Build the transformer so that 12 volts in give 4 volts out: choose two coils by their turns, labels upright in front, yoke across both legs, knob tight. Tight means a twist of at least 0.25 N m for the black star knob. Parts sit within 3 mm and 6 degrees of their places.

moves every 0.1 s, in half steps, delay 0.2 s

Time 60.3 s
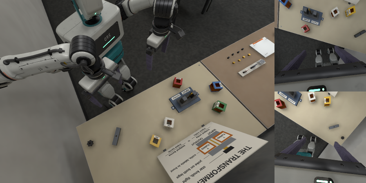C565 R462627308500600500441500420128e388570299 L519631356500600500441500419128e533590424

hold
B505500500
B518500501
B534500501
B546500501
B550500502
B546500502
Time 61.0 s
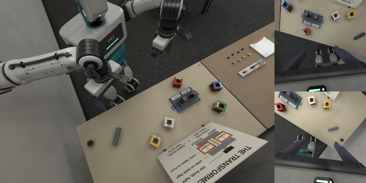C565 R470627302500600500441500419128e394570295 L526630350500600500441500419128e539590420

B534500501
B518500500
B504500498
B498500492
B498500483
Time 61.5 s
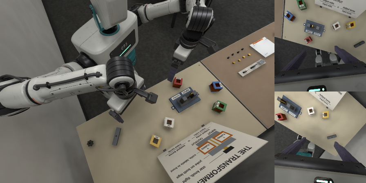C565 R487627291500600500441500419128e412570282 L543631339500600500441500419128e556590408

B499500474
B500500466
R498500499 L498500499 B501500459
B501500452
B500500445
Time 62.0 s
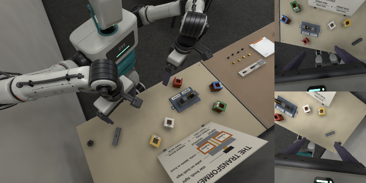C565 R476627288500600500434500425128e403570286 L536631331500600500434500425128e556590400

R498500501 B500500439
B500500434
B500500429
L499500498 B500500425
B500500422
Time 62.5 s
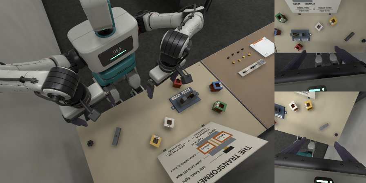C565 R451627284500600500419500442128e380570297 L519631312500600500419500442128e555590376

B500500420
B500500419
B500500419
B500500419
B500500420
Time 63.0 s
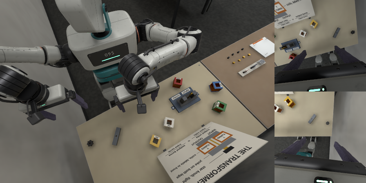C565 R417627288500600500405500469128e354570321 L491631294500600500405500469128e544590344

B500500423
B500500426
B500500430
B500500435
B500500441
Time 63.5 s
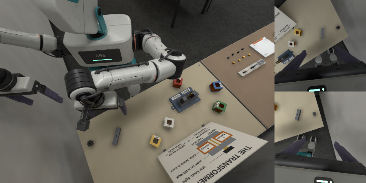C565 R388627301500600500400500498128e337570351 L460631285500600500400500498128e525590317

B500500447
L502500499 B500500453
B500500460
B500500468
R501500498 L502500499 B500500476
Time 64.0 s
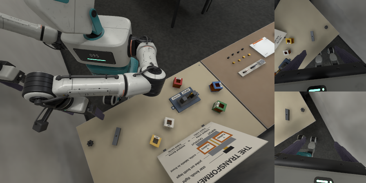C565 R369627315500600500402500519128e330570376 L437631284500600500402500519128e506590302

B500500485
L502500499 B500500493
R502500499
hold
hold
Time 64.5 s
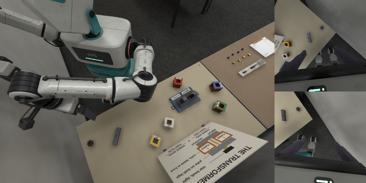C565 R364627320500600500403500525128e329570385 L430631285500600500403500525128e499590297

hold
L510506497500506500460e513496502
L523516493500514500460e528492504
L542528488500524500460e550492507
L558540485500534500500e565506502
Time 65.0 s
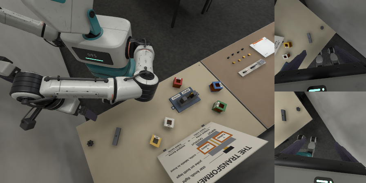C565 R365627319500600500403500525128e329570385 L432632285500600500404500528128e500590297

L574552481500544500460e576530497
L583560476500550500500e580546496
L588562475500554500500e581554500
L589562477500554500500e579550508
L587562477499554498500e575544516
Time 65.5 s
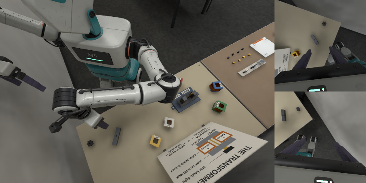C565 R365627319500600500403500525128e329570385 L450645279500600500422500562082e519595297

L587560477499554498500
L589562477501552498500
L588562475502552499500
L587562475500554500500
L587562477498554499500
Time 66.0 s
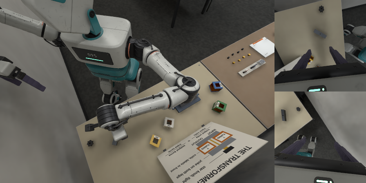C565 R365627320500600500403500525128e329570385 L474662272500600500462500593082e540608302

L589562477499554498500
L589560477499554498500e547524541
L588562475500552500500e543518542
L585560476500550500500e535526536
L577554480499542498500
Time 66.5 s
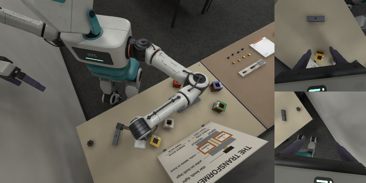C565 R365627319500600500403500525128e329570385 L498679266500600500512500599082e555618312

L566546483498530499500
L546532487498518501500
L529520492500508500500
L513510496
L504502499
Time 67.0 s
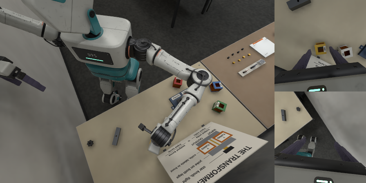C565 R365627320500600500403500525128e329570385 L516691261499600500541500591082e562623319

hold
hold
hold
L500508500
L500520500
L500536500
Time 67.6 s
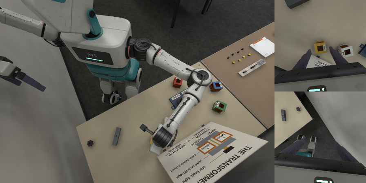C565 R365627319500600500403500525128e329570385 L517692260500600500541500591082e563624320

L498548501498500501500
L500554500
L500552500
L500540500
L500526500
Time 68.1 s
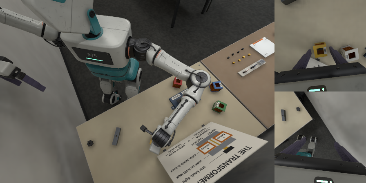C565 R365627319500600500403500525128e329570385 L517702260500600500541500591082e562626320

hold
L500502500
hold
hold
L500500500500500500460
L500500500500500500460
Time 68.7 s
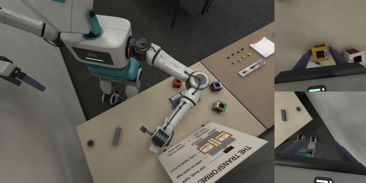C565 R365627319500600500403500525128e329570385 L517709260500600500541500591082e562628319

L500500500500500500460
hold
L500500500500500500460
L500500500500500500460
L500500500500500500490
L500500500500500500490
L500494500500500500490
L500482500
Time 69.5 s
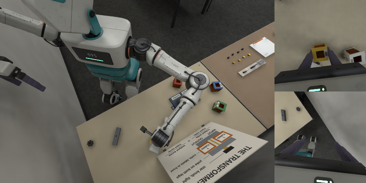C565 R365627319500600500403500525128e329570385 L517709260500600500541500591056e562628319

L503464503500498500500
L510446512500494500500
L520434526500488500500
L532428541500482500500
L543434556502476499500
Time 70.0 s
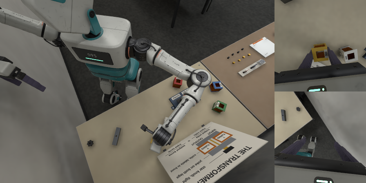C565 R365627319500600500403500525128e329570385 L518700262500600500538500593056e563626321

L550444567502472499500
L559454575502468499500
L562462580502464499500
L563466582500464500500
Re501500502 L563466582502464501500e520510598
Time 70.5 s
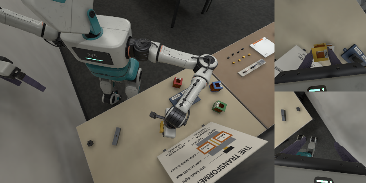C565 R365627319500600500403500525128e329570385 L532684279500600499513501599056e573623339

L563466582502464501500e512516594
L562468580502464499500e506518594
L563468582502464499500e500506596
Re499502498 L563468582502464501500e493486600
Re499502498 L560472580502466499500e485466600
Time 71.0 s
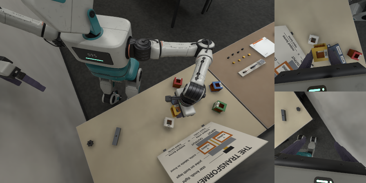C565 R365627319500600500403500525128e330570385 L549675301500600499479501598056e579626366

L556480573502472499500e478454596
L549496561502478499500e475458580
L537518543502486499500e479478558
L522536527500492500500
L510546512
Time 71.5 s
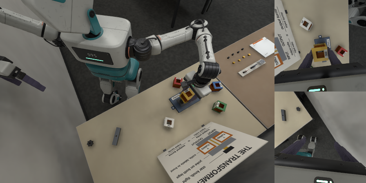C565 R365627320500600500403500525128e329570385 L564671320500600500454500589056e574618392

L503540503
L501528502
L500514500
L500504500
L500500500
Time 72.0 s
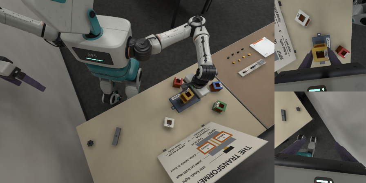C565 R365627319500600500403500525128e329570385 L567682323500600500452500588056e572617398

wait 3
L498500501
L498504501
L500506500
L500506500
L500506500
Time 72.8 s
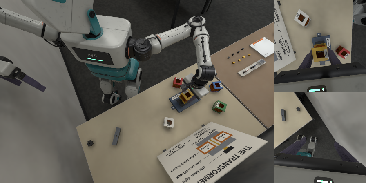C565 R365627319500600500403500525128e329570385 L566683322500600499452500588056e572617398

L500510500
L500516500500502500500
L500524500
L500534500
L500540500e501508498
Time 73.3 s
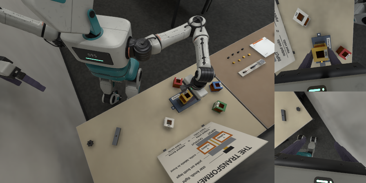C565 R365627319500600500403500525128e329570385 L567686322500600500452500588056e572618398

L500538500e501510498
L500534500
L500524500
L500516500
hold
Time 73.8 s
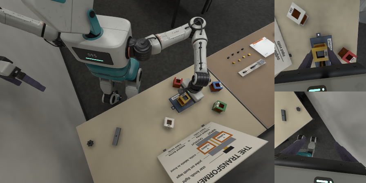C565 R365627319500600500403500525128e329570385 L567696323500600500452500588056e572619397

L500500500
hold
hold
L500502500500500500522
hold
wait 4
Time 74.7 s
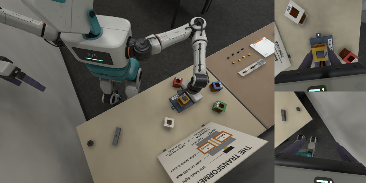C565 R365627320500600500403500525128e329570385 L567698323500600500452500588056e573619397

hold
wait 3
L500488500
L500474500
L500454500
L501436502e497498505
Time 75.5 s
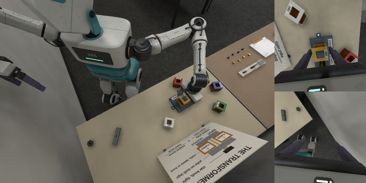C565 R365627319500600500403500525128e329570385 L567698322500600500452500588078e573619397

L505422503502498499500e499500504
L512418505502492499504e499494504
L529430513500484500500e496496507
L548448522500476500500
L569470530500464500500
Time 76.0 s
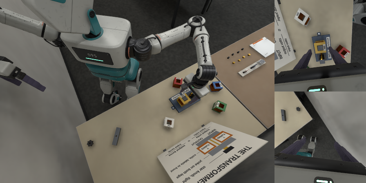C565 R365627319500600500403500525128e329570385 L568680323500600500450500587078e572617398

L583490536500456500500
L591504541500452500500
L591514541502452499500
L591524541502454499500
L590532539499454498500e501512502
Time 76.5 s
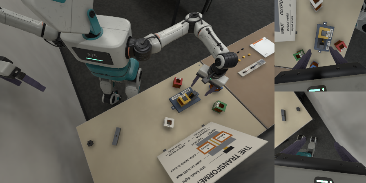C565 R365627319500600500403500525128e329570385 L584672330500600499427500568082e569616404

L588540539499454498500
L586544538499456498500
L586546538501456498500
L585544536501458498500
L575540530501466498500
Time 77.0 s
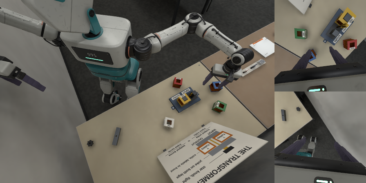C565 R365627320500600500403500525128e329570385 L611682342499600500403499526082e569618404

L561532524499476498500
L544522516499484498500
L528514511501492498500
L514508504
hold
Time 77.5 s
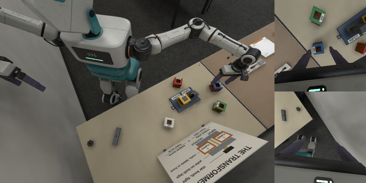C565 R365627319500600500403500525128e329570385 L630691350499600500400499497082e572621398

L500500500499500498500
hold
hold
hold
L500508500
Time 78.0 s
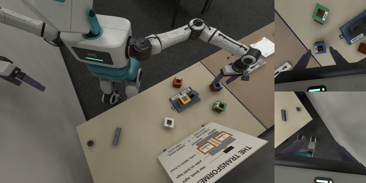C565 R365627320500600500403500525128e329570385 L631692351500600500400500496082e572621397

L500518500
L500536500
L499550498
L500554500
L500552500
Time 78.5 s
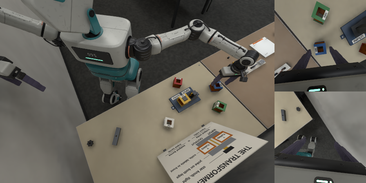C565 R365627320500600500403500525128e329570385 L631696351500600500400500496082e573623397

L500540500
L500524500
L500510500
hold
hold
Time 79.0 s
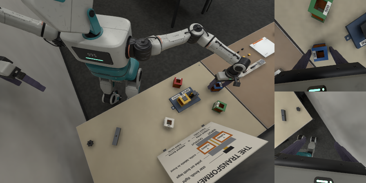C565 R365627319500600500403500525128e329570385 L631708351500600500400500496082e573627396

L500500500500500500460
L500500500500500500460
L500500500500500500460
L500500500500500500460
L500500500500500500460
L500500500500500500490
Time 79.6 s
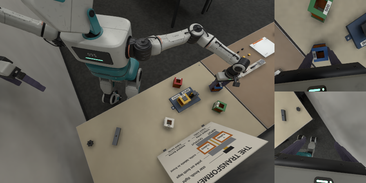C565 R365627319500600500403500525128e329570385 L631709351500600500400500496056e573628396

L500498500500500500490
L500488500500500500490
L498474501
L493456498500492500500
L486442494500480500500
L472436489500464500500
L460438484500450500500
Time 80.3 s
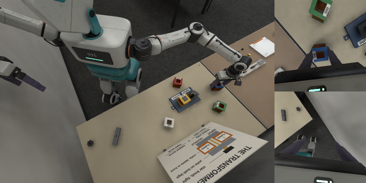C565 R365627319500600500403500525128e329570385 L631705351500600500400500495056e573625397

L451444481501438502500
L445450476499428502500e490488517
L443454477498424501500
L441454477500424500500
L441454477501424502500
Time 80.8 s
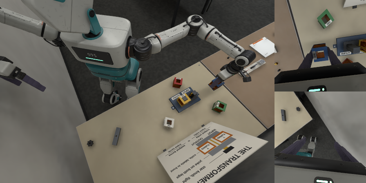C565 R365627319500600500403500525128e329570385 L620688346500600500416500446056e570619402

L441458475499424502500
L441460477499424502500
L443460477498424501500
L443462475498424501500e496484501
L443468475501426502500e499488498
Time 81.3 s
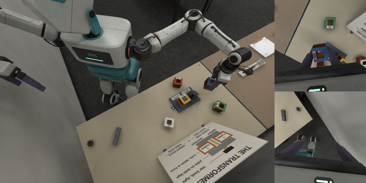C565 R365627319500600500403500525128e329570385 L604677340501600500472500404056e568613406

L443478477501432502500
L448490479500442500500
L458512483498458501500
L471530487499472502500
L484542494499486502500
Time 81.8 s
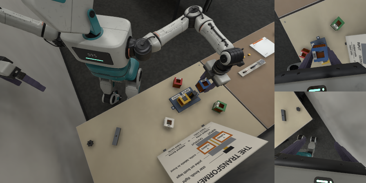C565 R365627319500600500403500525128e329570385 L588670334501600501536500407056e567609405

L493544498
L498534499
L500520500
L500508500
hold
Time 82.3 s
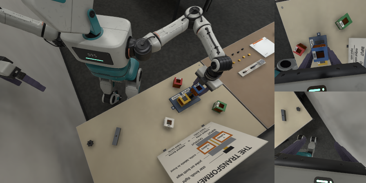C565 R365627319500600500403500525128e329570385 L584681332500600500548500412056e567610405

hold
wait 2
L501500502
L501504504
L501504504
L501504502
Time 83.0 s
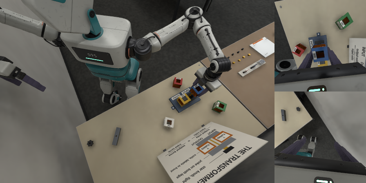C565 R365627319500600500403500525128e329570385 L584682332500600500548500412056e567610405

L500506500
L499510498
L500516500
L498522501e502512499
L498530501
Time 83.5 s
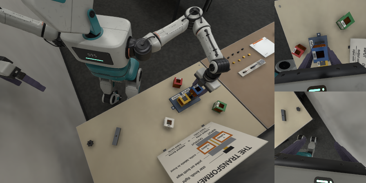C565 R365627319500600500403500525128e329570385 L584685332500600500548500412056e567611405

L500538500
L500538500
L500534500
L500524500
L500514500
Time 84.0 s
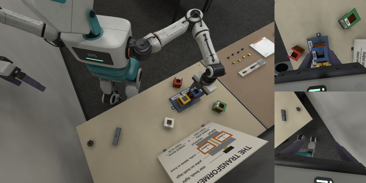C565 R365627319500600500403500525128e329570385 L584694332500600500548500412056e568613405

L500506500
hold
hold
L500502500500498500522
hold
L498502501500500500500
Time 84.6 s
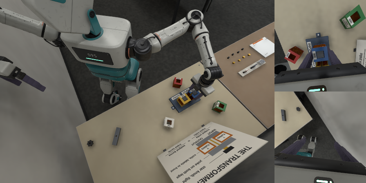C565 R365627319500600500403500525128e329570385 L584698332500600500548500412056e569614404

hold
hold
hold
hold
hold
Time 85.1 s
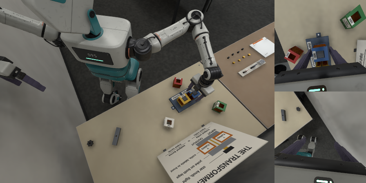C565 R365627320500600500403500525128e329570385 L584699332500600500548500412078e569614404

L500488500
L500472500
L500452500e495494510
L500434500e494490508
L497420497500504500500e496486501
L488416489500508500476e500484494
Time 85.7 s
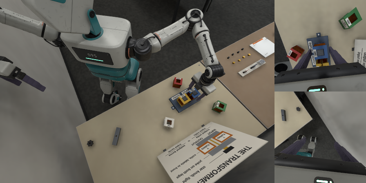C565 R365627319500600500403500525128e329570385 L584693332500600500548500412078e568613405

L473430477500516500500e507486481
L456452463502526501500e516490468
L440476449502538501500e524500454
L426494438500544500500e528506444
L419504436500548500500e529508434
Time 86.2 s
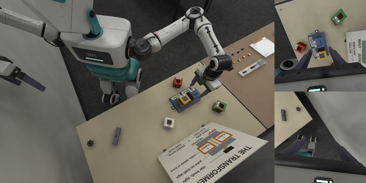C565 R365627320500600500403500525128e329570385 L579673328500600500537500407065e569609402

L417510436500550500500e528512423
L415516437499550502500
L416518439499550502500
L415520441500550500500
L411520442500548500500
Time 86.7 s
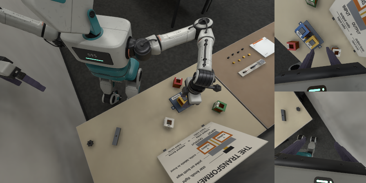C565 R365627319500600500403500525128e329570385 L557674311501600500493500400054e576612383

L409520445499550502500
L410518447499550502500
L410520449498550501500
L409520451498550501500
L406520454500550500500
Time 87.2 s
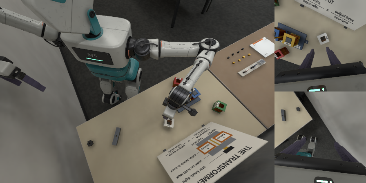C565 R365627320500600500403500525128e329570385 L532680296500600500447501415054e578619355

L406520456500550500500
L404520457499548502500e448534405
L403520459499548502500e441526411
L404518461498550501500
L403518465498550501500
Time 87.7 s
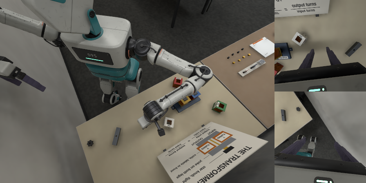C565 R365627319500600500403500525128e329570385 L506685283500600501414500449054e567630326

L401518468498550501500
L401520468500548500500
L400520470500546500500
L402518472499542502500
L414516477499532502500
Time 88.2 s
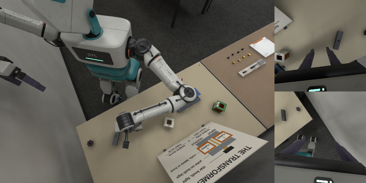C565 R365627320500600500403500525128e329570385 L479691274501600501400501494054e546637305

L426512482498522501500
L448510486498512501500e455500482
L469506492e476496490
L486502496
L496500499
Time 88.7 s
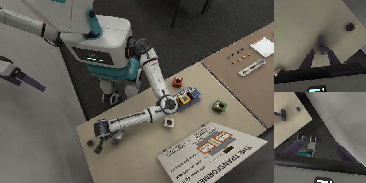C565 R365627319500600500403500525128e329570385 L457695269501600501402501521054e526639295

hold
hold
hold
L500508500
L500520500
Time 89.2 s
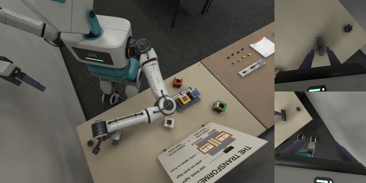C565 R365627320500600500403500525128e329570385 L455695268500600500402500521054e525639295

L500536500
L500550500
L500556500
L499554498
L500540500
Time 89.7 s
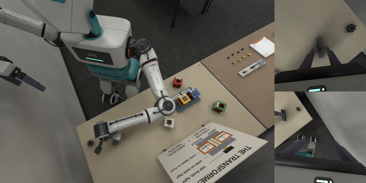C565 R365627320500600500403500525128e329570385 L455702268500600500402500521054e525642295

L500524500
L500510500
L500504500
hold
hold
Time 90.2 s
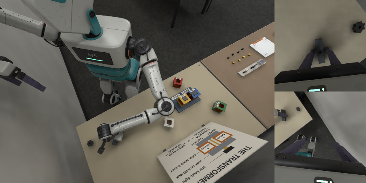C565 R365627319500600500403500525128e329570385 L455712268500600500402500521054e525646297

L500500500500500500460
L500500500500500500460
L500500500500500500460
hold
L500500500500500500460
L500500500500500500473
hold
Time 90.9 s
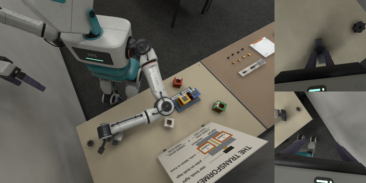C565 R365627319500600500403500525128e329570385 L455712268500600500402500521028e525647297

hold
L500494500
L500482500
L505464503498502501500
L517446510498504501500
L538438518500508500500
L557444525500512500500
L576454534502516499500e575472530
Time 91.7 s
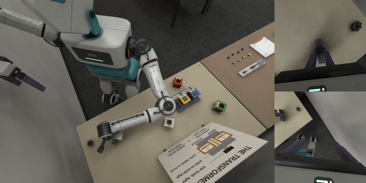C565 R365627319500600500403500525128e329570385 L457705269500600499402500522028e527644297

L590464539502520499500e585468542
L599470540502520499500
L601470540502520499500
L602470537502522499500
L602472537502522499500
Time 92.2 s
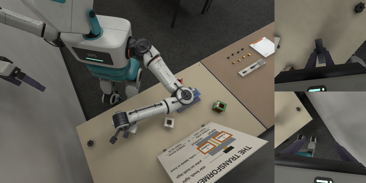C565 R365627319500600500403500525128e329570385 L479694278500600500407500537028e548637306

L604472535499520498500
L604472535499520498500
L602472535502520499500
L601470533502520499500
L601470533499520498500
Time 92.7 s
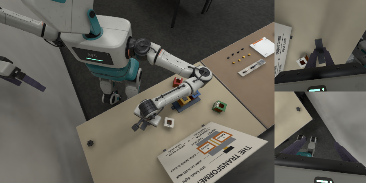C565 R365627319500600500403500525128e329570385 L507687287500600499416500555028e569628330

L602472537499520498500
L601472540501522498500
L598470543500522500500e506474600
L597470547500520500500e499480598
L594470552499520498500e493486591
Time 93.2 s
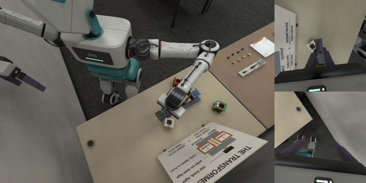C565 R365627319500600500403500525128e329570385 L535680297500600500429500570028e578617358

L589472558501520498500
L587474563501520498500
L580478569500520500500
L572486571500516500500
L558498565501510498500
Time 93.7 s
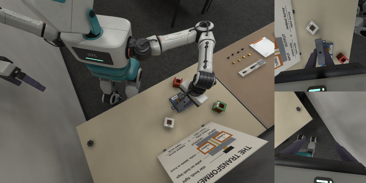C565 R365627319500600500403500525128e329570385 L560673311500600500444500583028e576613385

L542508551501506498500e479508552
L526514534
L513514517500502500500
L504508505
hold
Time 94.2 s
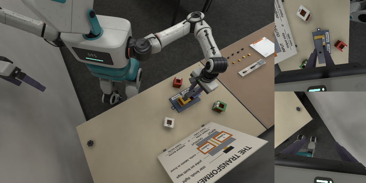C565 R365627319500600500403500525128e329570385 L575674327500600500451500587028e570614401

hold
L500496500
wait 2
L500500500
L498502501
L498504501
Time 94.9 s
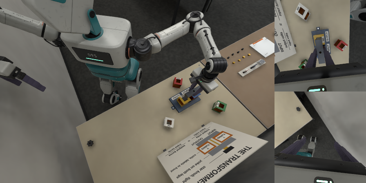C565 R365627319500600500403500525128e329570385 L575675327500600500452500588028e570614402

L500504500
L500506500
L500508500
L498514501
L498522501
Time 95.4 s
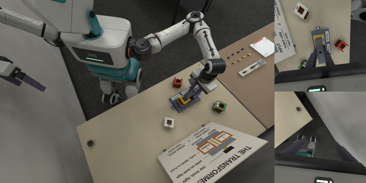C565 R365627319500600500403500525128e329570385 L575678327500600500452500588028e570614402

L500528500
L500528500
L500522500
L500512500
L500504500
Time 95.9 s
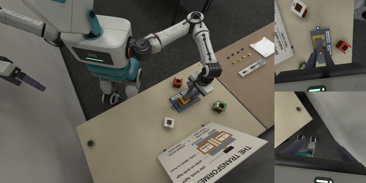C565 R365627319500600500403500525128e329570385 L575685327500600500452500588028e570615402

hold
hold
L498502501500500500522
hold
hold
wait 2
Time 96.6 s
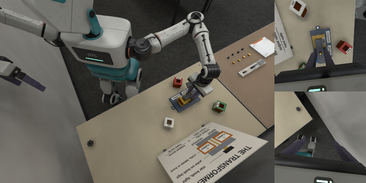C565 R365627320500600500403500525128e329570385 L575687327500600500452500588028e570615402

L500500500
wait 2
L500488500
L499472498
L496454495500498500500e502496493
L490444486500496500512e507500488
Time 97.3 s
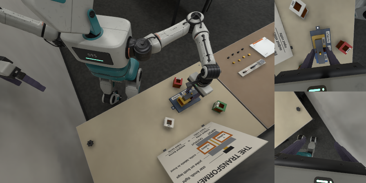C565 R365627319500600500403500525128e329570385 L575686327500600500452500588050e570615402

L473448470500492500500
L458462454500486500500
L441484438500482500500
L428502431501478502500
L418510430501476502500
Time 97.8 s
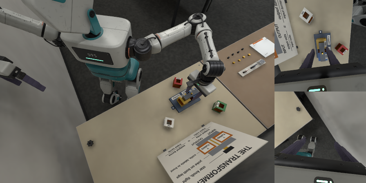C565 R365627320500600500403500525128e329570385 L570673321501600499446501584050e572613396

L414514433500474500500
L410516439500474500500
L407516443499474502500
L404514448498474501500
L401514451500474500500
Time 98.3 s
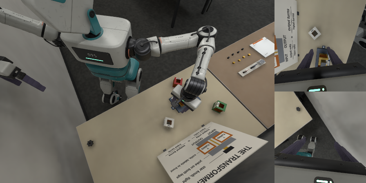C565 R365627319500600500403500525128e329570385 L547676303501600501429500570062e578614371

L398516456501474502500
L399516460499474502500
L398514463498474501500
L396514465500474500500e453534395
L394514466500474500500
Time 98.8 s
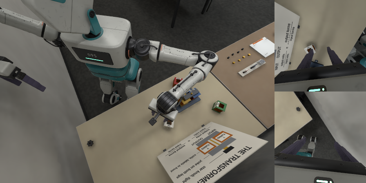C565 R365627319500600500403500525128e329570385 L520680291500600500414500551062e574624341

L395514468498474501500
L394516470499474502500
L394516470499476502500
L394516470498476501500
L394514472498474501500
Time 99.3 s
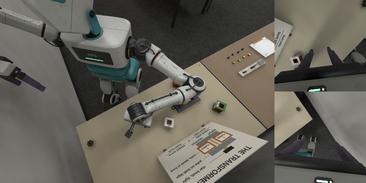C565 R365627319500600500403500525128e329570385 L491684282501600500404500528062e556633313

L394514472499474502500
L396514470499474502500
L395514468499474502500e403502459
L394516466498476501500
L396516465498476501500
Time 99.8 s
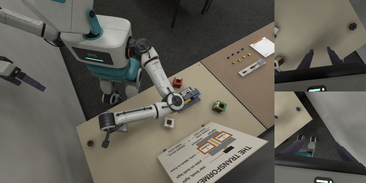C565 R365627319500600500403500525128e329570385 L461688274501600500400501504062e531638297

L396514463499474502500
L397514461499476502500
L399516460499478502500
L410514463498484501500
L424510468496488501500
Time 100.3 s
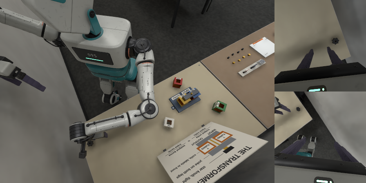C565 R365627319500600500403500525128e329570385 L432692265501600501402501480062e501638291

L447508474
L468506482499498502500
L487502489
hold
hold
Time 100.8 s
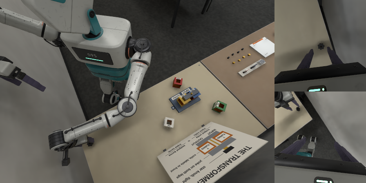C565 R365627320500600500403500525128e329570385 L415695259501600500404501471062e480635293

hold
hold
L500510500
L500520500
L500536500
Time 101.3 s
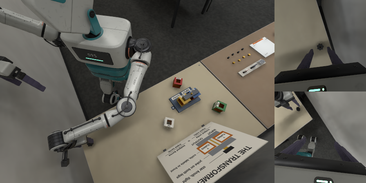C565 R365627319500600500403500525128e329570385 L414695258500600500404500471062e479635293

L500550500e501518504
L499556498
L501554498
L500542500
L500524500
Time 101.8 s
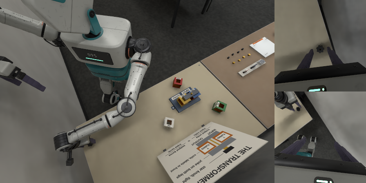C565 R365627319500600500403500525128e329570385 L414705258500600500404500471062e479640294

L500510500
hold
hold
hold
L500500500500500500460
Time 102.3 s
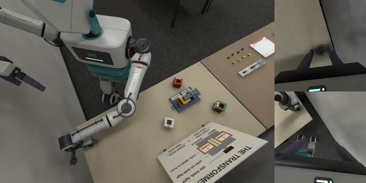C565 R365627320500600500403500525128e329570385 L414712258500600500404500471062e479643295

L500500500500500500460
L500500500500500500460
hold
L500500500500500500460
L500500500500500500490
L500494500500500500490
L500482500500500500490
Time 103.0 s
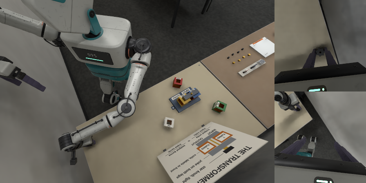C565 R365627319500600500403500525128e329570385 L414712258500600500404500471037e479643295

L507468502500496500500
L517456508500492500500
L535452513500484500500
L556454521500476500500
L575462530502468499500e586498488
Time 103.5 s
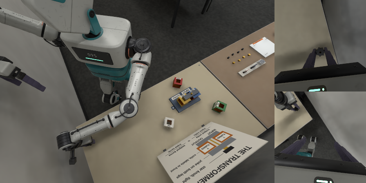C565 R365627319500600500403500525128e329570385 L416704259500600500406500466037e482641294

L590474537502462499500e600500494
L598482538502458499500
L602484537504456499500
L602482535504456499500
L601482533502458499500e600482521
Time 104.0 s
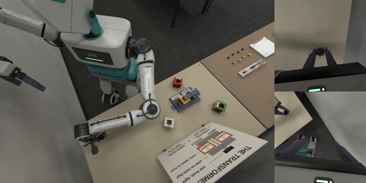C565 R365627319500600500403500525128e329570385 L439696267499600499422499437037e507641292

L601482533502458499500e599476528
L602482531504456499500e593484536
L602484531504456499500e592488544
L604482529502456499500e590482551
L604482529502458499500
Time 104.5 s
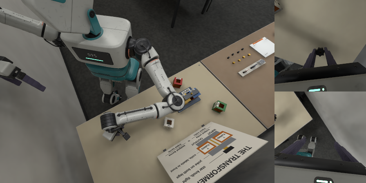C565 R365627320500600500403500525128e329570385 L467691275500600499454499411037e534639298

L602482529502458499500
L602482529502456499500
L602482529501456498500
L602482529501458498500
L601482532502458499500
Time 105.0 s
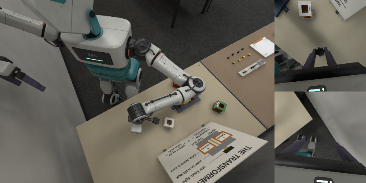C565 R365627319500600500403500525128e329570385 L495685283499600499493499400037e559633316

L601482533502458499500
L599480534500458500500
L598480536500458500500
L597482541502458499500
L598482543502456499500
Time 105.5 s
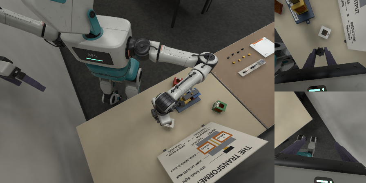C565 R365627319500600500403500525128e329570385 L523680292500600499533499406037e575623342

L594482546499456498500
L592480551499458498500
L591480555502458499500
L586482561502460499500
L583484564500462500500e478484590
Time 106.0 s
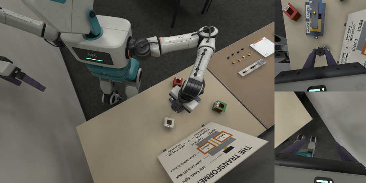C565 R365627320500600500403500525128e329570385 L549675304500600500568500427037e578612371

L578486567499466498500e475494580
L571492567501472498500
L557502561502482499500
L542510546502490499500e483508542
L527514530e492516523
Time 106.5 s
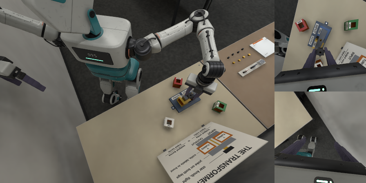C565 R365627320500600500403500525128e329570385 L570672322500600499588500452037e572608395

L513516515
L504512505
hold
hold
hold
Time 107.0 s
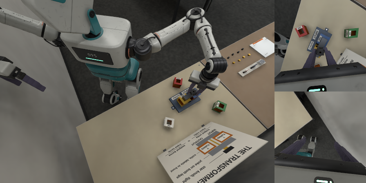C565 R365627319500600500403500525128e329570385 L575675327500600500589500454037e569610402

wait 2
L501504502
L501506504
L501506504
L500506500
L499508498
L500510500
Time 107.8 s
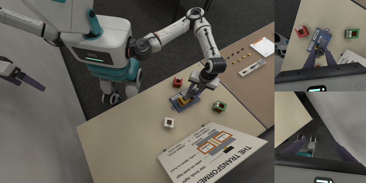C565 R365627320500600500403500525128e329570385 L576677328500600500589500454037e569610402

L500510500
L500510500
L500508500
L500508500
hold
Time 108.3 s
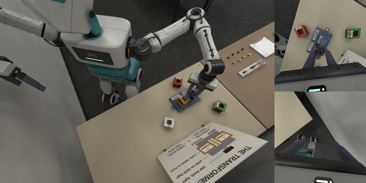C565 R365627319500600500403500525128e329570385 L576679328500600500589500454037e569610402

hold
hold
L499504498500528500500
L499504498500560500500e502514501
L499504498500586500500
L498504499500604500500
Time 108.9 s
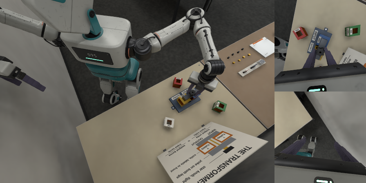C565 R365627320500600500403500525128e329570385 L576680328500600500581500442037e569610402

L498504501500610500500e501518504
L498504501500610500500
L498504501500612500500
L498504501500612500500e501512502
L498504501500612500500
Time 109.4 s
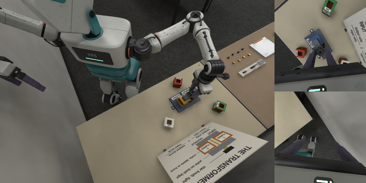C565 R365627319500600500403500525128e329570385 L576680328500600500509500400037e569614402

L497504503500612500500e501516502
L497504503500612500500
L499504502500610500500
L499504504502610499500e501512498
L499504504502612499500
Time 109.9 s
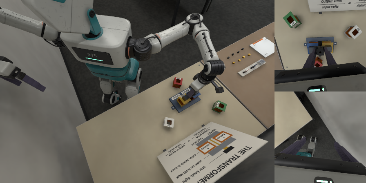C565 R365627319500600500403500525128e329570385 L576680327500600499412500452037e570617402

L499504504502612499500
L501504504502610499500e501508502
L502504506502610499500
L502504506502612499500e501514502
L503504503502612499500
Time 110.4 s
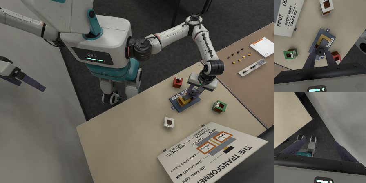C565 R365627319500600500403500525128e329570385 L575680327500600499414500551037e570619402

L503504503499610498500
L503504503499610498500e499508502
L503504503501612498500
L505504503499612498500e500512500
L504504501499610498500
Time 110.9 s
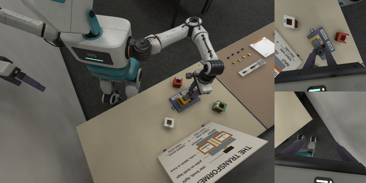C565 R365627319500600500403500525128e329570385 L575680327500600500490500599037e570622402

L504504501499610498500
L504504501499608498500e501506502
L504504499499594498500
L502502499500574500500
L502502499500542500500
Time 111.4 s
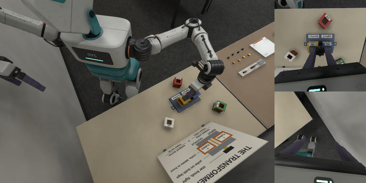C565 R365627320500600500403500525128e329570385 L575680328500600500585500553037e570623402

L502502499499516498500
hold
hold
L502504499500500500513
hold
hold
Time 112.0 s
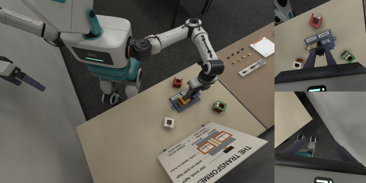C565 R365627320500600500403500525128e329570385 L575680328500600500596500528037e570623402

hold
L500500500500494500500e499510498
L500498500500468500500
L500498500500438500500
L500500500500412500500
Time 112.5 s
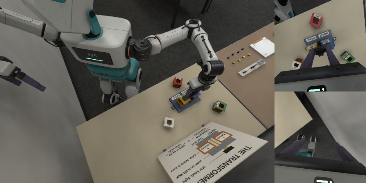C565 R365627319500600500403500525128e329570385 L576680328500600500596500530050e570624402

L500500500500394500500e500496500
L500500500500386500500
L500500500500384500500e500498500
L500500500500384500500
L499500498500384500500
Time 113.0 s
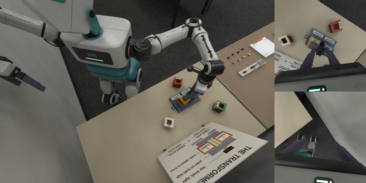C565 R365627319500600500403500525128e329570385 L576680328500600500531500595050e570623402

L500500500500384500500e499492502
L500500500500384500500
L500500500500384500500e500498500
L500500500500384500500
L500500500500384500500
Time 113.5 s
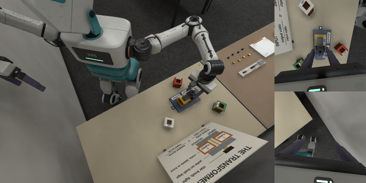C565 R365627320500600500403500525128e329570385 L576680328500600500430500571050e570620403

L500500500500384500500e499490498
L500500500500386500500
L500498500501386502500e500494500
L500498500501384502500
L500500500500384500500e499490502
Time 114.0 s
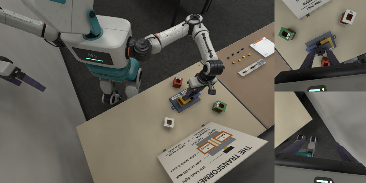C565 R365627319500600500403500525128e329570385 L576680328501600500405501470050e570618403

L500500500500384500500
L500500500500384500500e499492502
L500500500500384500500
L500500500500384500500e499492502
L500500500500384500500
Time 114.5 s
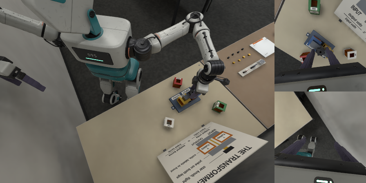C565 R365627319500600500403500525128e329570385 L576680328500600500483500401050e570615402

L500500500498388501500
L500500500498402501500e496488501
L500500500500424500460
L500500500500456500460
L500500500500486500460
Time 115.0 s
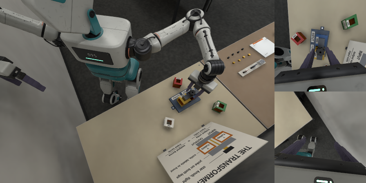C565 R365627320500600500403500525128e329570385 L576680328500600500574500433050e569612403

hold
L500500500500500500463
hold
L500500500500506500500
L500500500500532500500e502510499
L500500500500562500500
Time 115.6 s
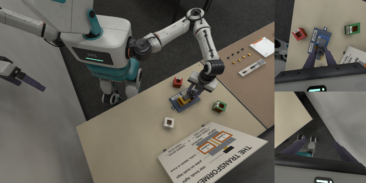C565 R365627319500600500403500525128e329570385 L576680328500600500582500443037e569611403

L500500500500588500500
L498500501500606500500e502512499
L498500501500614500500
L498500501500618500500e502514499
L498500501500618500500
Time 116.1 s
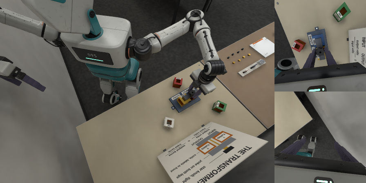C565 R365627319500600500403500525128e329570385 L576680328500600500532500405037e569613403

L499500502500616500500e501518504
L499500502500616500500
L499500502500616500500
L499500502500616500500e501514502
L499500504500616500500
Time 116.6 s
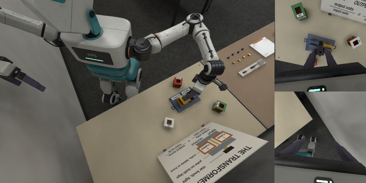C565 R365627319500600500403500525128e329570385 L576680327500600500430500429037e570617402

L499500504500618500500
L501500504500618500500e500510500
L501500504500616500500
L501500504500616500500e500510500
L501500504500616500500
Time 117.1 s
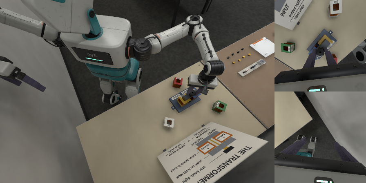C565 R365627319500600500403500525128e329570385 L575680327500600500405500531037e570619402

L503500503500616500500e500508500
L503500503500616500500
L503500503500616500500e501514502
L503500503500616500500
L502500501500616500500
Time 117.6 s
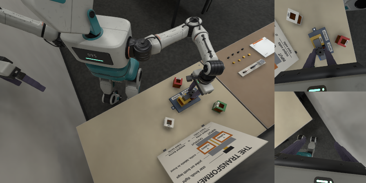C565 R365627319500600500403500525128e329570385 L575680327500600500485500599037e570621402

L502500501500616500500e501506498
L502500501500614500500
L502500501500598500500
L502500499500576500500e499508498
L502500499500544500500
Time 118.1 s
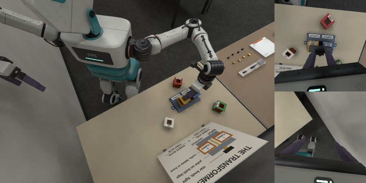C565 R365627319500600500403500525128e329570385 L575680328500600500581500559037e570623402

hold
hold
hold
L502500499500500500513
hold
hold
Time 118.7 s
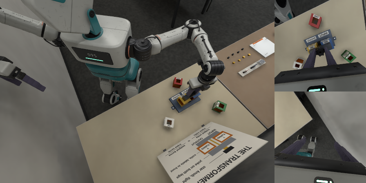C565 R365627320500600500403500525128e329570385 L575680328500600500597500526037e570624402

hold
L498500501500482500500
L498500501500454500500
L500500500500424500500
L500500500500400500500e500498500
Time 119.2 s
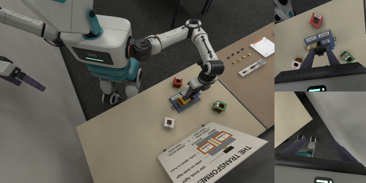C565 R365627319500600500403500525128e329570385 L576680328500600500593500536050e570624402

L500500500500388500500
L500500500500386500500e500498500
L500500500500384500500
L500500500500384500500
L500500500500384500500e500496500
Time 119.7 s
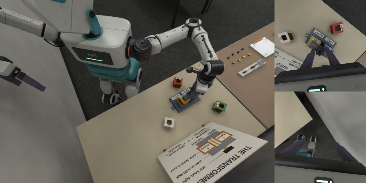C565 R365627319500600500403500525128e329570385 L576680328500600500534500594050e570623402

L500500500500384500500
L500500500500384500500
L500500500500384500500e499490498
L500500500500384500500
L500500500500384500500e500498500
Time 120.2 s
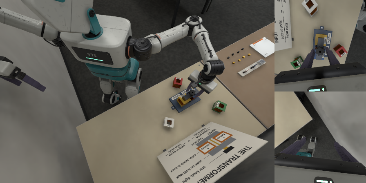C565 R365627319500600500403500525128e329570385 L576680328500600500424500564050e570620403

L500500500500384500500
L500500500501386502500
L500500500501386502500e500494500
L500500500500384500500
L500500500500384500500
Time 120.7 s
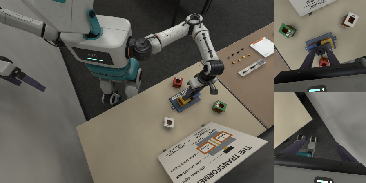C565 R365627319500600500403500525128e329570385 L576680328500600500408500462050e570618402

L500500500500384500500e499492502
L500500500500384500500
L499500498500384500500
L500500500500384500500e498488501
L500500500498384501500
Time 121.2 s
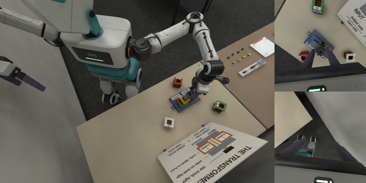C565 R365627319500600500403500525128e329570385 L576680328500600500492500400050e570615402

L500500500498394501500e497492503
L500500500500412500500
L500500500500440500460
L500500500500472500460
L500500500500494500460
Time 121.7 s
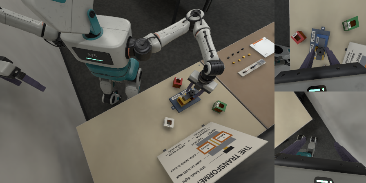C565 R365627319500600500403500525128e329570385 L576680328500600500577500436050e569612403

hold
L500500500500500500490
L500500500500500500490
L500500500500518500490
L500500500500546500500e501512504
L500500500500576500500
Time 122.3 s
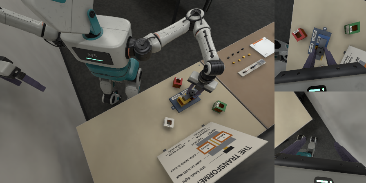C565 R365627319500600500403500525128e329570385 L576680328500600500581500441037e569611403

L500500500500600500500
L498500501500612500500e502512499
L498500501500614500500
L498500501500616500500e502514499
L499500502500616500500
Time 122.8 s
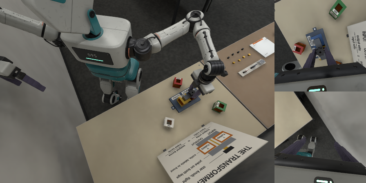C565 R365627319500600500403500525128e329570385 L576680328500600500519500402037e569614402

L499500502500616500500e501514502
L499500502500616500500
L499500502500616500500e501514502
L499500502500616500500
L499500504500616500500e500512500
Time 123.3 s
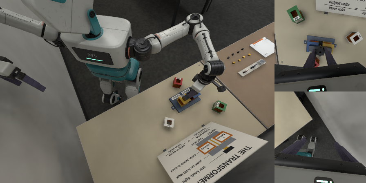C565 R365627319500600500403500525128e329570385 L576680327500600500422500438037e570617402

L499500504500616500500
L501500504500616500500
L501500504500616500500e500510500
L501500504500616500500
L501500504500616500500e500510500
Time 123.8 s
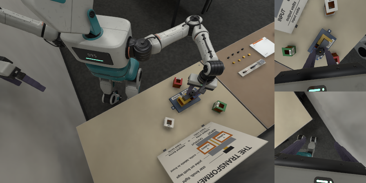C565 R365627319500600500403500525128e329570385 L575680327500600500409500542037e570619402

L503500503500616500500
L503500503500616500500e500508500
L503500503500616500500
L502500501500616500500e501508502
L502500501500616500500
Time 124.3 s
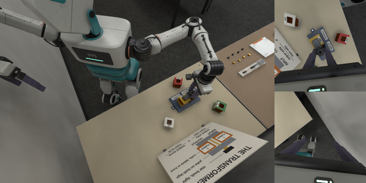C565 R365627319500600500403500525128e329570385 L575680327500600500496500600037e570622402

L502500501500616500500e502508499
L502500501500606500500
L502500499500588500500
L502500499500560500500e499506498
L502500499500528500500
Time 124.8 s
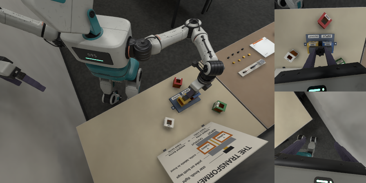C565 R365627319500600500403500525128e329570385 L575681328500600500586500551037e570624402

hold
hold
L502500499500498500513
hold
hold
hold
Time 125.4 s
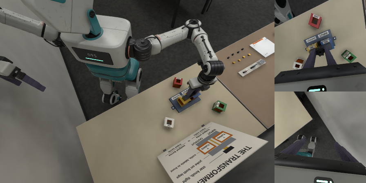C565 R365627320500600500403500525128e329570385 L575681328500600500597500526037e570624402

L498500501500494500500
L498500501500470500500
L500500500500440500500
L500500500500410500500e502498499
L500500500500392500500
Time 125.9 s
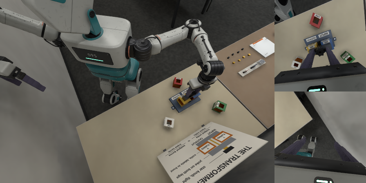C565 R365627319500600500403500525128e329570385 L575681328500600500594500535050e570624402

L500500500500386500500e499498504
L500500500500384500500
L500500500500384500500e500496500
L500500500500384500500
L500500500500384500500
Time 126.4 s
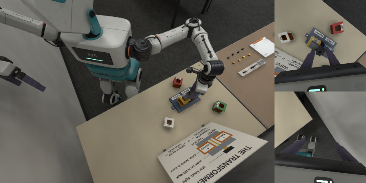C565 R365627319500600500403500525128e329570385 L575681328500600500523500597050e570623402

L500500500500384500500e499492498
L500500500500384500500
L500500500500384500500e500496500
L500500500500386500500
L500500500500386500500e500496500
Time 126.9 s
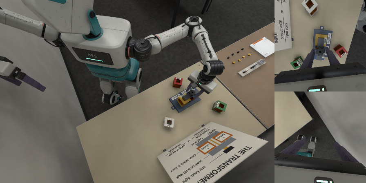C565 R365627319500600500403500525128e329571385 L576681328500600500424500565050e570620403

L500500500501384502500
L500500500501384502500
L500500500500384500500e499488498
L500500500500384500500
L500500500500384500500e499492502
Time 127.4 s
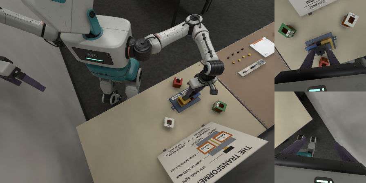C565 R365627319500600500403500525128e329570385 L576681328500600500408500462050e570618402

L500500500500384500500
L500500500500384500500e499492498
L500500500500384500500
L500500500498384501500e497490503
L500500500498388501500
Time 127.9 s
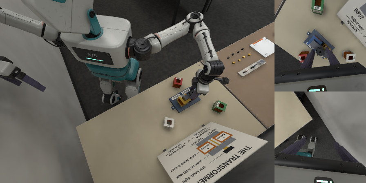C565 R365627319500600500403500525128e329570385 L576681328500600500492500400050e570615402

L500500500500402500500e499492498
L500500500500424500460
L500500500500456500460
L500500500500486500460
L500500500500498500460
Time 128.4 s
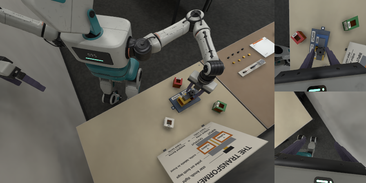C565 R365627319500600500403500525128e329570385 L576681328500600500577500436050e569612403

L500500500500506500500
L500500500500532500500
L500500500500562500500e502512499
L500500500500588500500
L498500501500606500500
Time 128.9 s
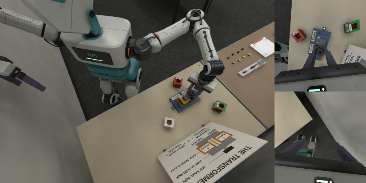C565 R365627319500600500403500525128e329570385 L576681328500600500574500433037e569612403

L498500501500614500500e501516504
L498500501500616500500
L498500501500616500500
L499500502500616500500e501514502
L499500502500616500500
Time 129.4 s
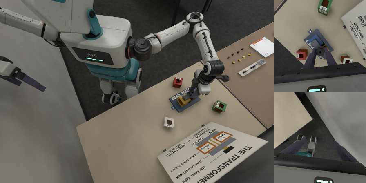C565 R365627319500600500403500525128e329570385 L576681327500600500487500401037e570616402

L499500502500616500500
L499500502500616500500e501514502
L499500504500616500500
L499500504500616500500
L501500504500616500500e500510500
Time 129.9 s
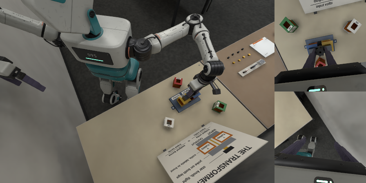C565 R365627319500600500403500525128e329570385 L576681327500600500406500467037e570618402

L501500504500616500500
L501500504500616500500e500510500
L501500504500616500500
L503500503500616500500e500508500
L503500503500616500500
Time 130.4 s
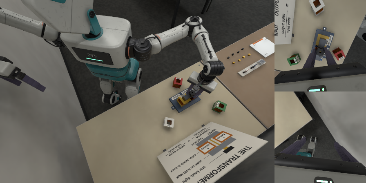C565 R365627319500600500403500525128e329570385 L575681327500600500428500569037e570621402

L503500503500614500500e501512502
L503500503500614500500
L502500501500616500500
L502500501500616500500e501506502
L502500501500612500500
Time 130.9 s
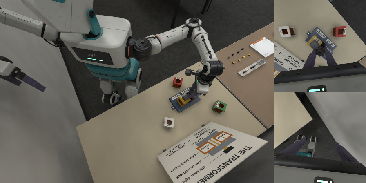C565 R365627319500600500403500525128e329570385 L575681328500600500528500596037e570623402

L502500501500598500500e499510498
L502500499500578500500
L502500499500544500500
hold
hold
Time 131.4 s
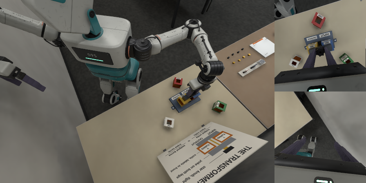C565 R365627319500600500403500525128e329570385 L575681328500600500595500533037e570624402

L502500499500500500513
hold
hold
hold
L500500500500494500500
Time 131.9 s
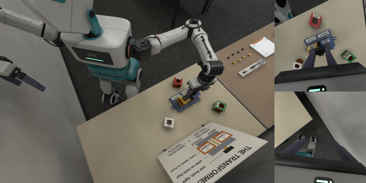C565 R365627320500600500403500525128e329570385 L575681328500600500597500526038e570624402

L498500501500468500500
L498500501500438500500
L500500500500412500500e501500504
L500500500500394500500
L500500500500386500500e500498500
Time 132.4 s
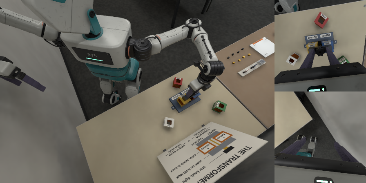C565 R365627319500600500403500525128e329570385 L575681328500600500583500556050e570623402

L500500500500384500500
L500500500500384500500e499492502
L500500500500386500500e500498500
L500500500500386500500
L500500500500384500500
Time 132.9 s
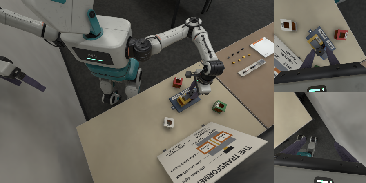C565 R365627320500600500403500525128e329570385 L575681328500600500490500599050e570622402

L500500500500384500500e499490498
L500500500500384500500
L500500500500384500500e500496500
L500500500500384500500
L500500500500384500500e500494500
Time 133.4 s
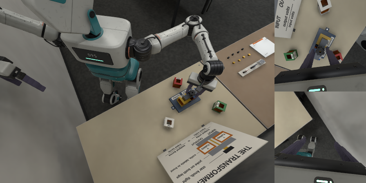C565 R365627319500600500403500525128e329570385 L576681328500600500407500536050e570620403

L500500500501384502500
L499500498501386502500e501496502
L500500500500386500500
L500500500500384500500
L500500500500384500500e499492498
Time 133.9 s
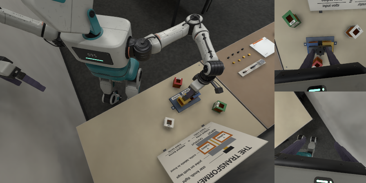C565 R365627319500600500403500525128e329570385 L576681328500600500425500434050e570618402

L500500500500384500500
L500500500498388501500
L500500500500402500500e499492502
L500500500500424500460
L500500500500456500460
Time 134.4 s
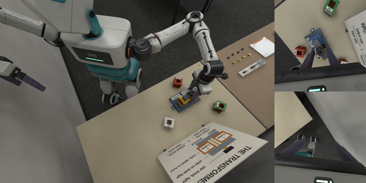C565 R365627319500600500403500525128e329570385 L576681328500600500522500402050e569615403

L500500500500486500460
hold
L500500500500500500490
L500500500500500500490
L500500500500506500490
L500500500500530500500
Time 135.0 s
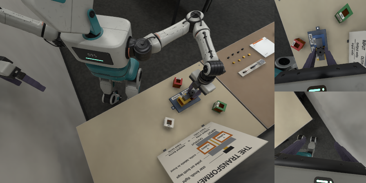C565 R365627319500600500403500525128e329570385 L576681328500600500548500412037e569614402

L500500500500556500500e501508502
L498500501500582500500
L498500501500598500500e501512502
L499500502500606500500
L499500502500608500500e501512502
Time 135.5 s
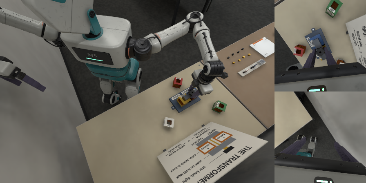C565 R365627319500600500403500525128e329570385 L576681328500600500510500401037e570615402

L499500502500606500500
L499500502500606500500e501512498
L499500502500608500500
L499500502500608500500
L501500502500608500500e501512502
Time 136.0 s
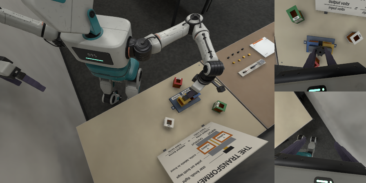C565 R365627319500600500403500525128e329570385 L576681327500600500421500438037e570618402

L501500504500606500500
L501500504500606500500
L501500504500608500500e500510500
L501500504500608500500
L501500504500606500500
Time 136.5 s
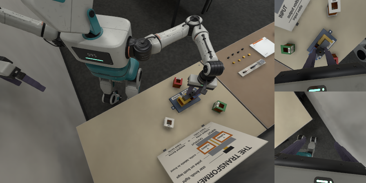C565 R365627319500600500403500525128e329570385 L575681327500600500406500534037e570620402

L501500504500606500500e500510500
L503500503500604500500
L502500501500592500500
L502500501499578498500
L502500501500564500500e501510502
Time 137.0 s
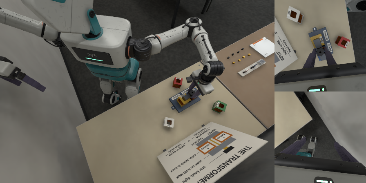C565 R365627319500600500403500525128e329570385 L575681327500600500479500598037e570622402

L502500501500554500500
L502500501499546498500
L501500502500542500500
L499500502500536500500
L499500502500526500500
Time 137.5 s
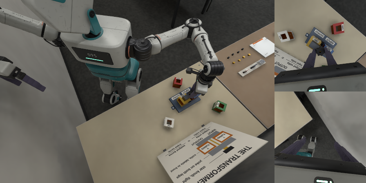C565 R365627319500600500403500525128e329570385 L576681327500600500534500594037e570623402

L499500502500516500500
hold
hold
L501500502500506500522
hold
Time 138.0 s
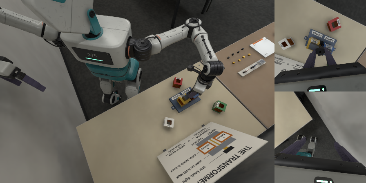C565 R365627319500600500403500525128e329570385 L576681327500600500551500586036e570623402

hold
hold
hold
L498500501500502500500
hold
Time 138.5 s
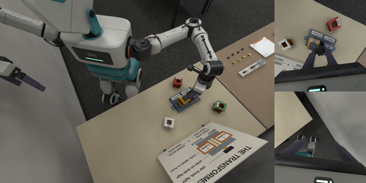C565 R365627319500600500403500525128e329570385 L576681328500600500552500585051e570623402

L500500500
hold
hold
hold
L500492500
L500480500
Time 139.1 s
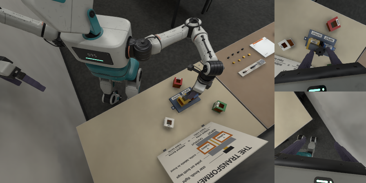C565 R365627319500600500403500525128e329570385 L576681328500600500553500585058e570623402

L500462500
L498446501
L496430501e500460494
L495420504e496440495
L495424504e496450495
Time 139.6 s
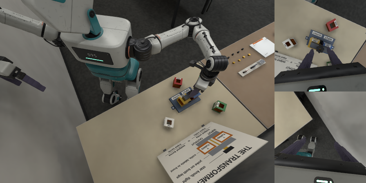C565 R365627319500600500403500525128e329570385 L575671328500600499553500585058e571621402

L494438502e495460497
L496458501e494466500
L498474501e494472500
L498488501
hold
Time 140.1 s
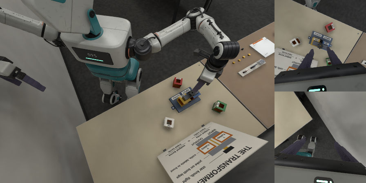C565 R365627319500600500403500525128e329570385 L574655328500600500553500585058e569608401

hold
hold
hold
hold
hold
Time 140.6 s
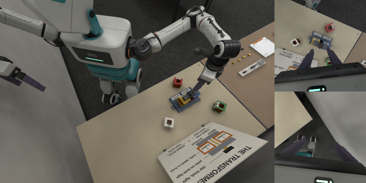C565 R365627319500600500403500525128e329570385 L574654329500600500553500585058e569607401

hold
hold
hold
hold
hold
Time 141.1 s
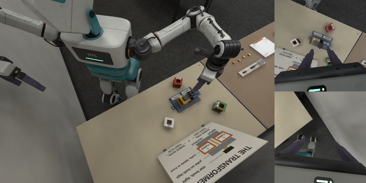C565 R365627319500600500403500525128e329570385 L574654329500600500553500585058e569607401

done
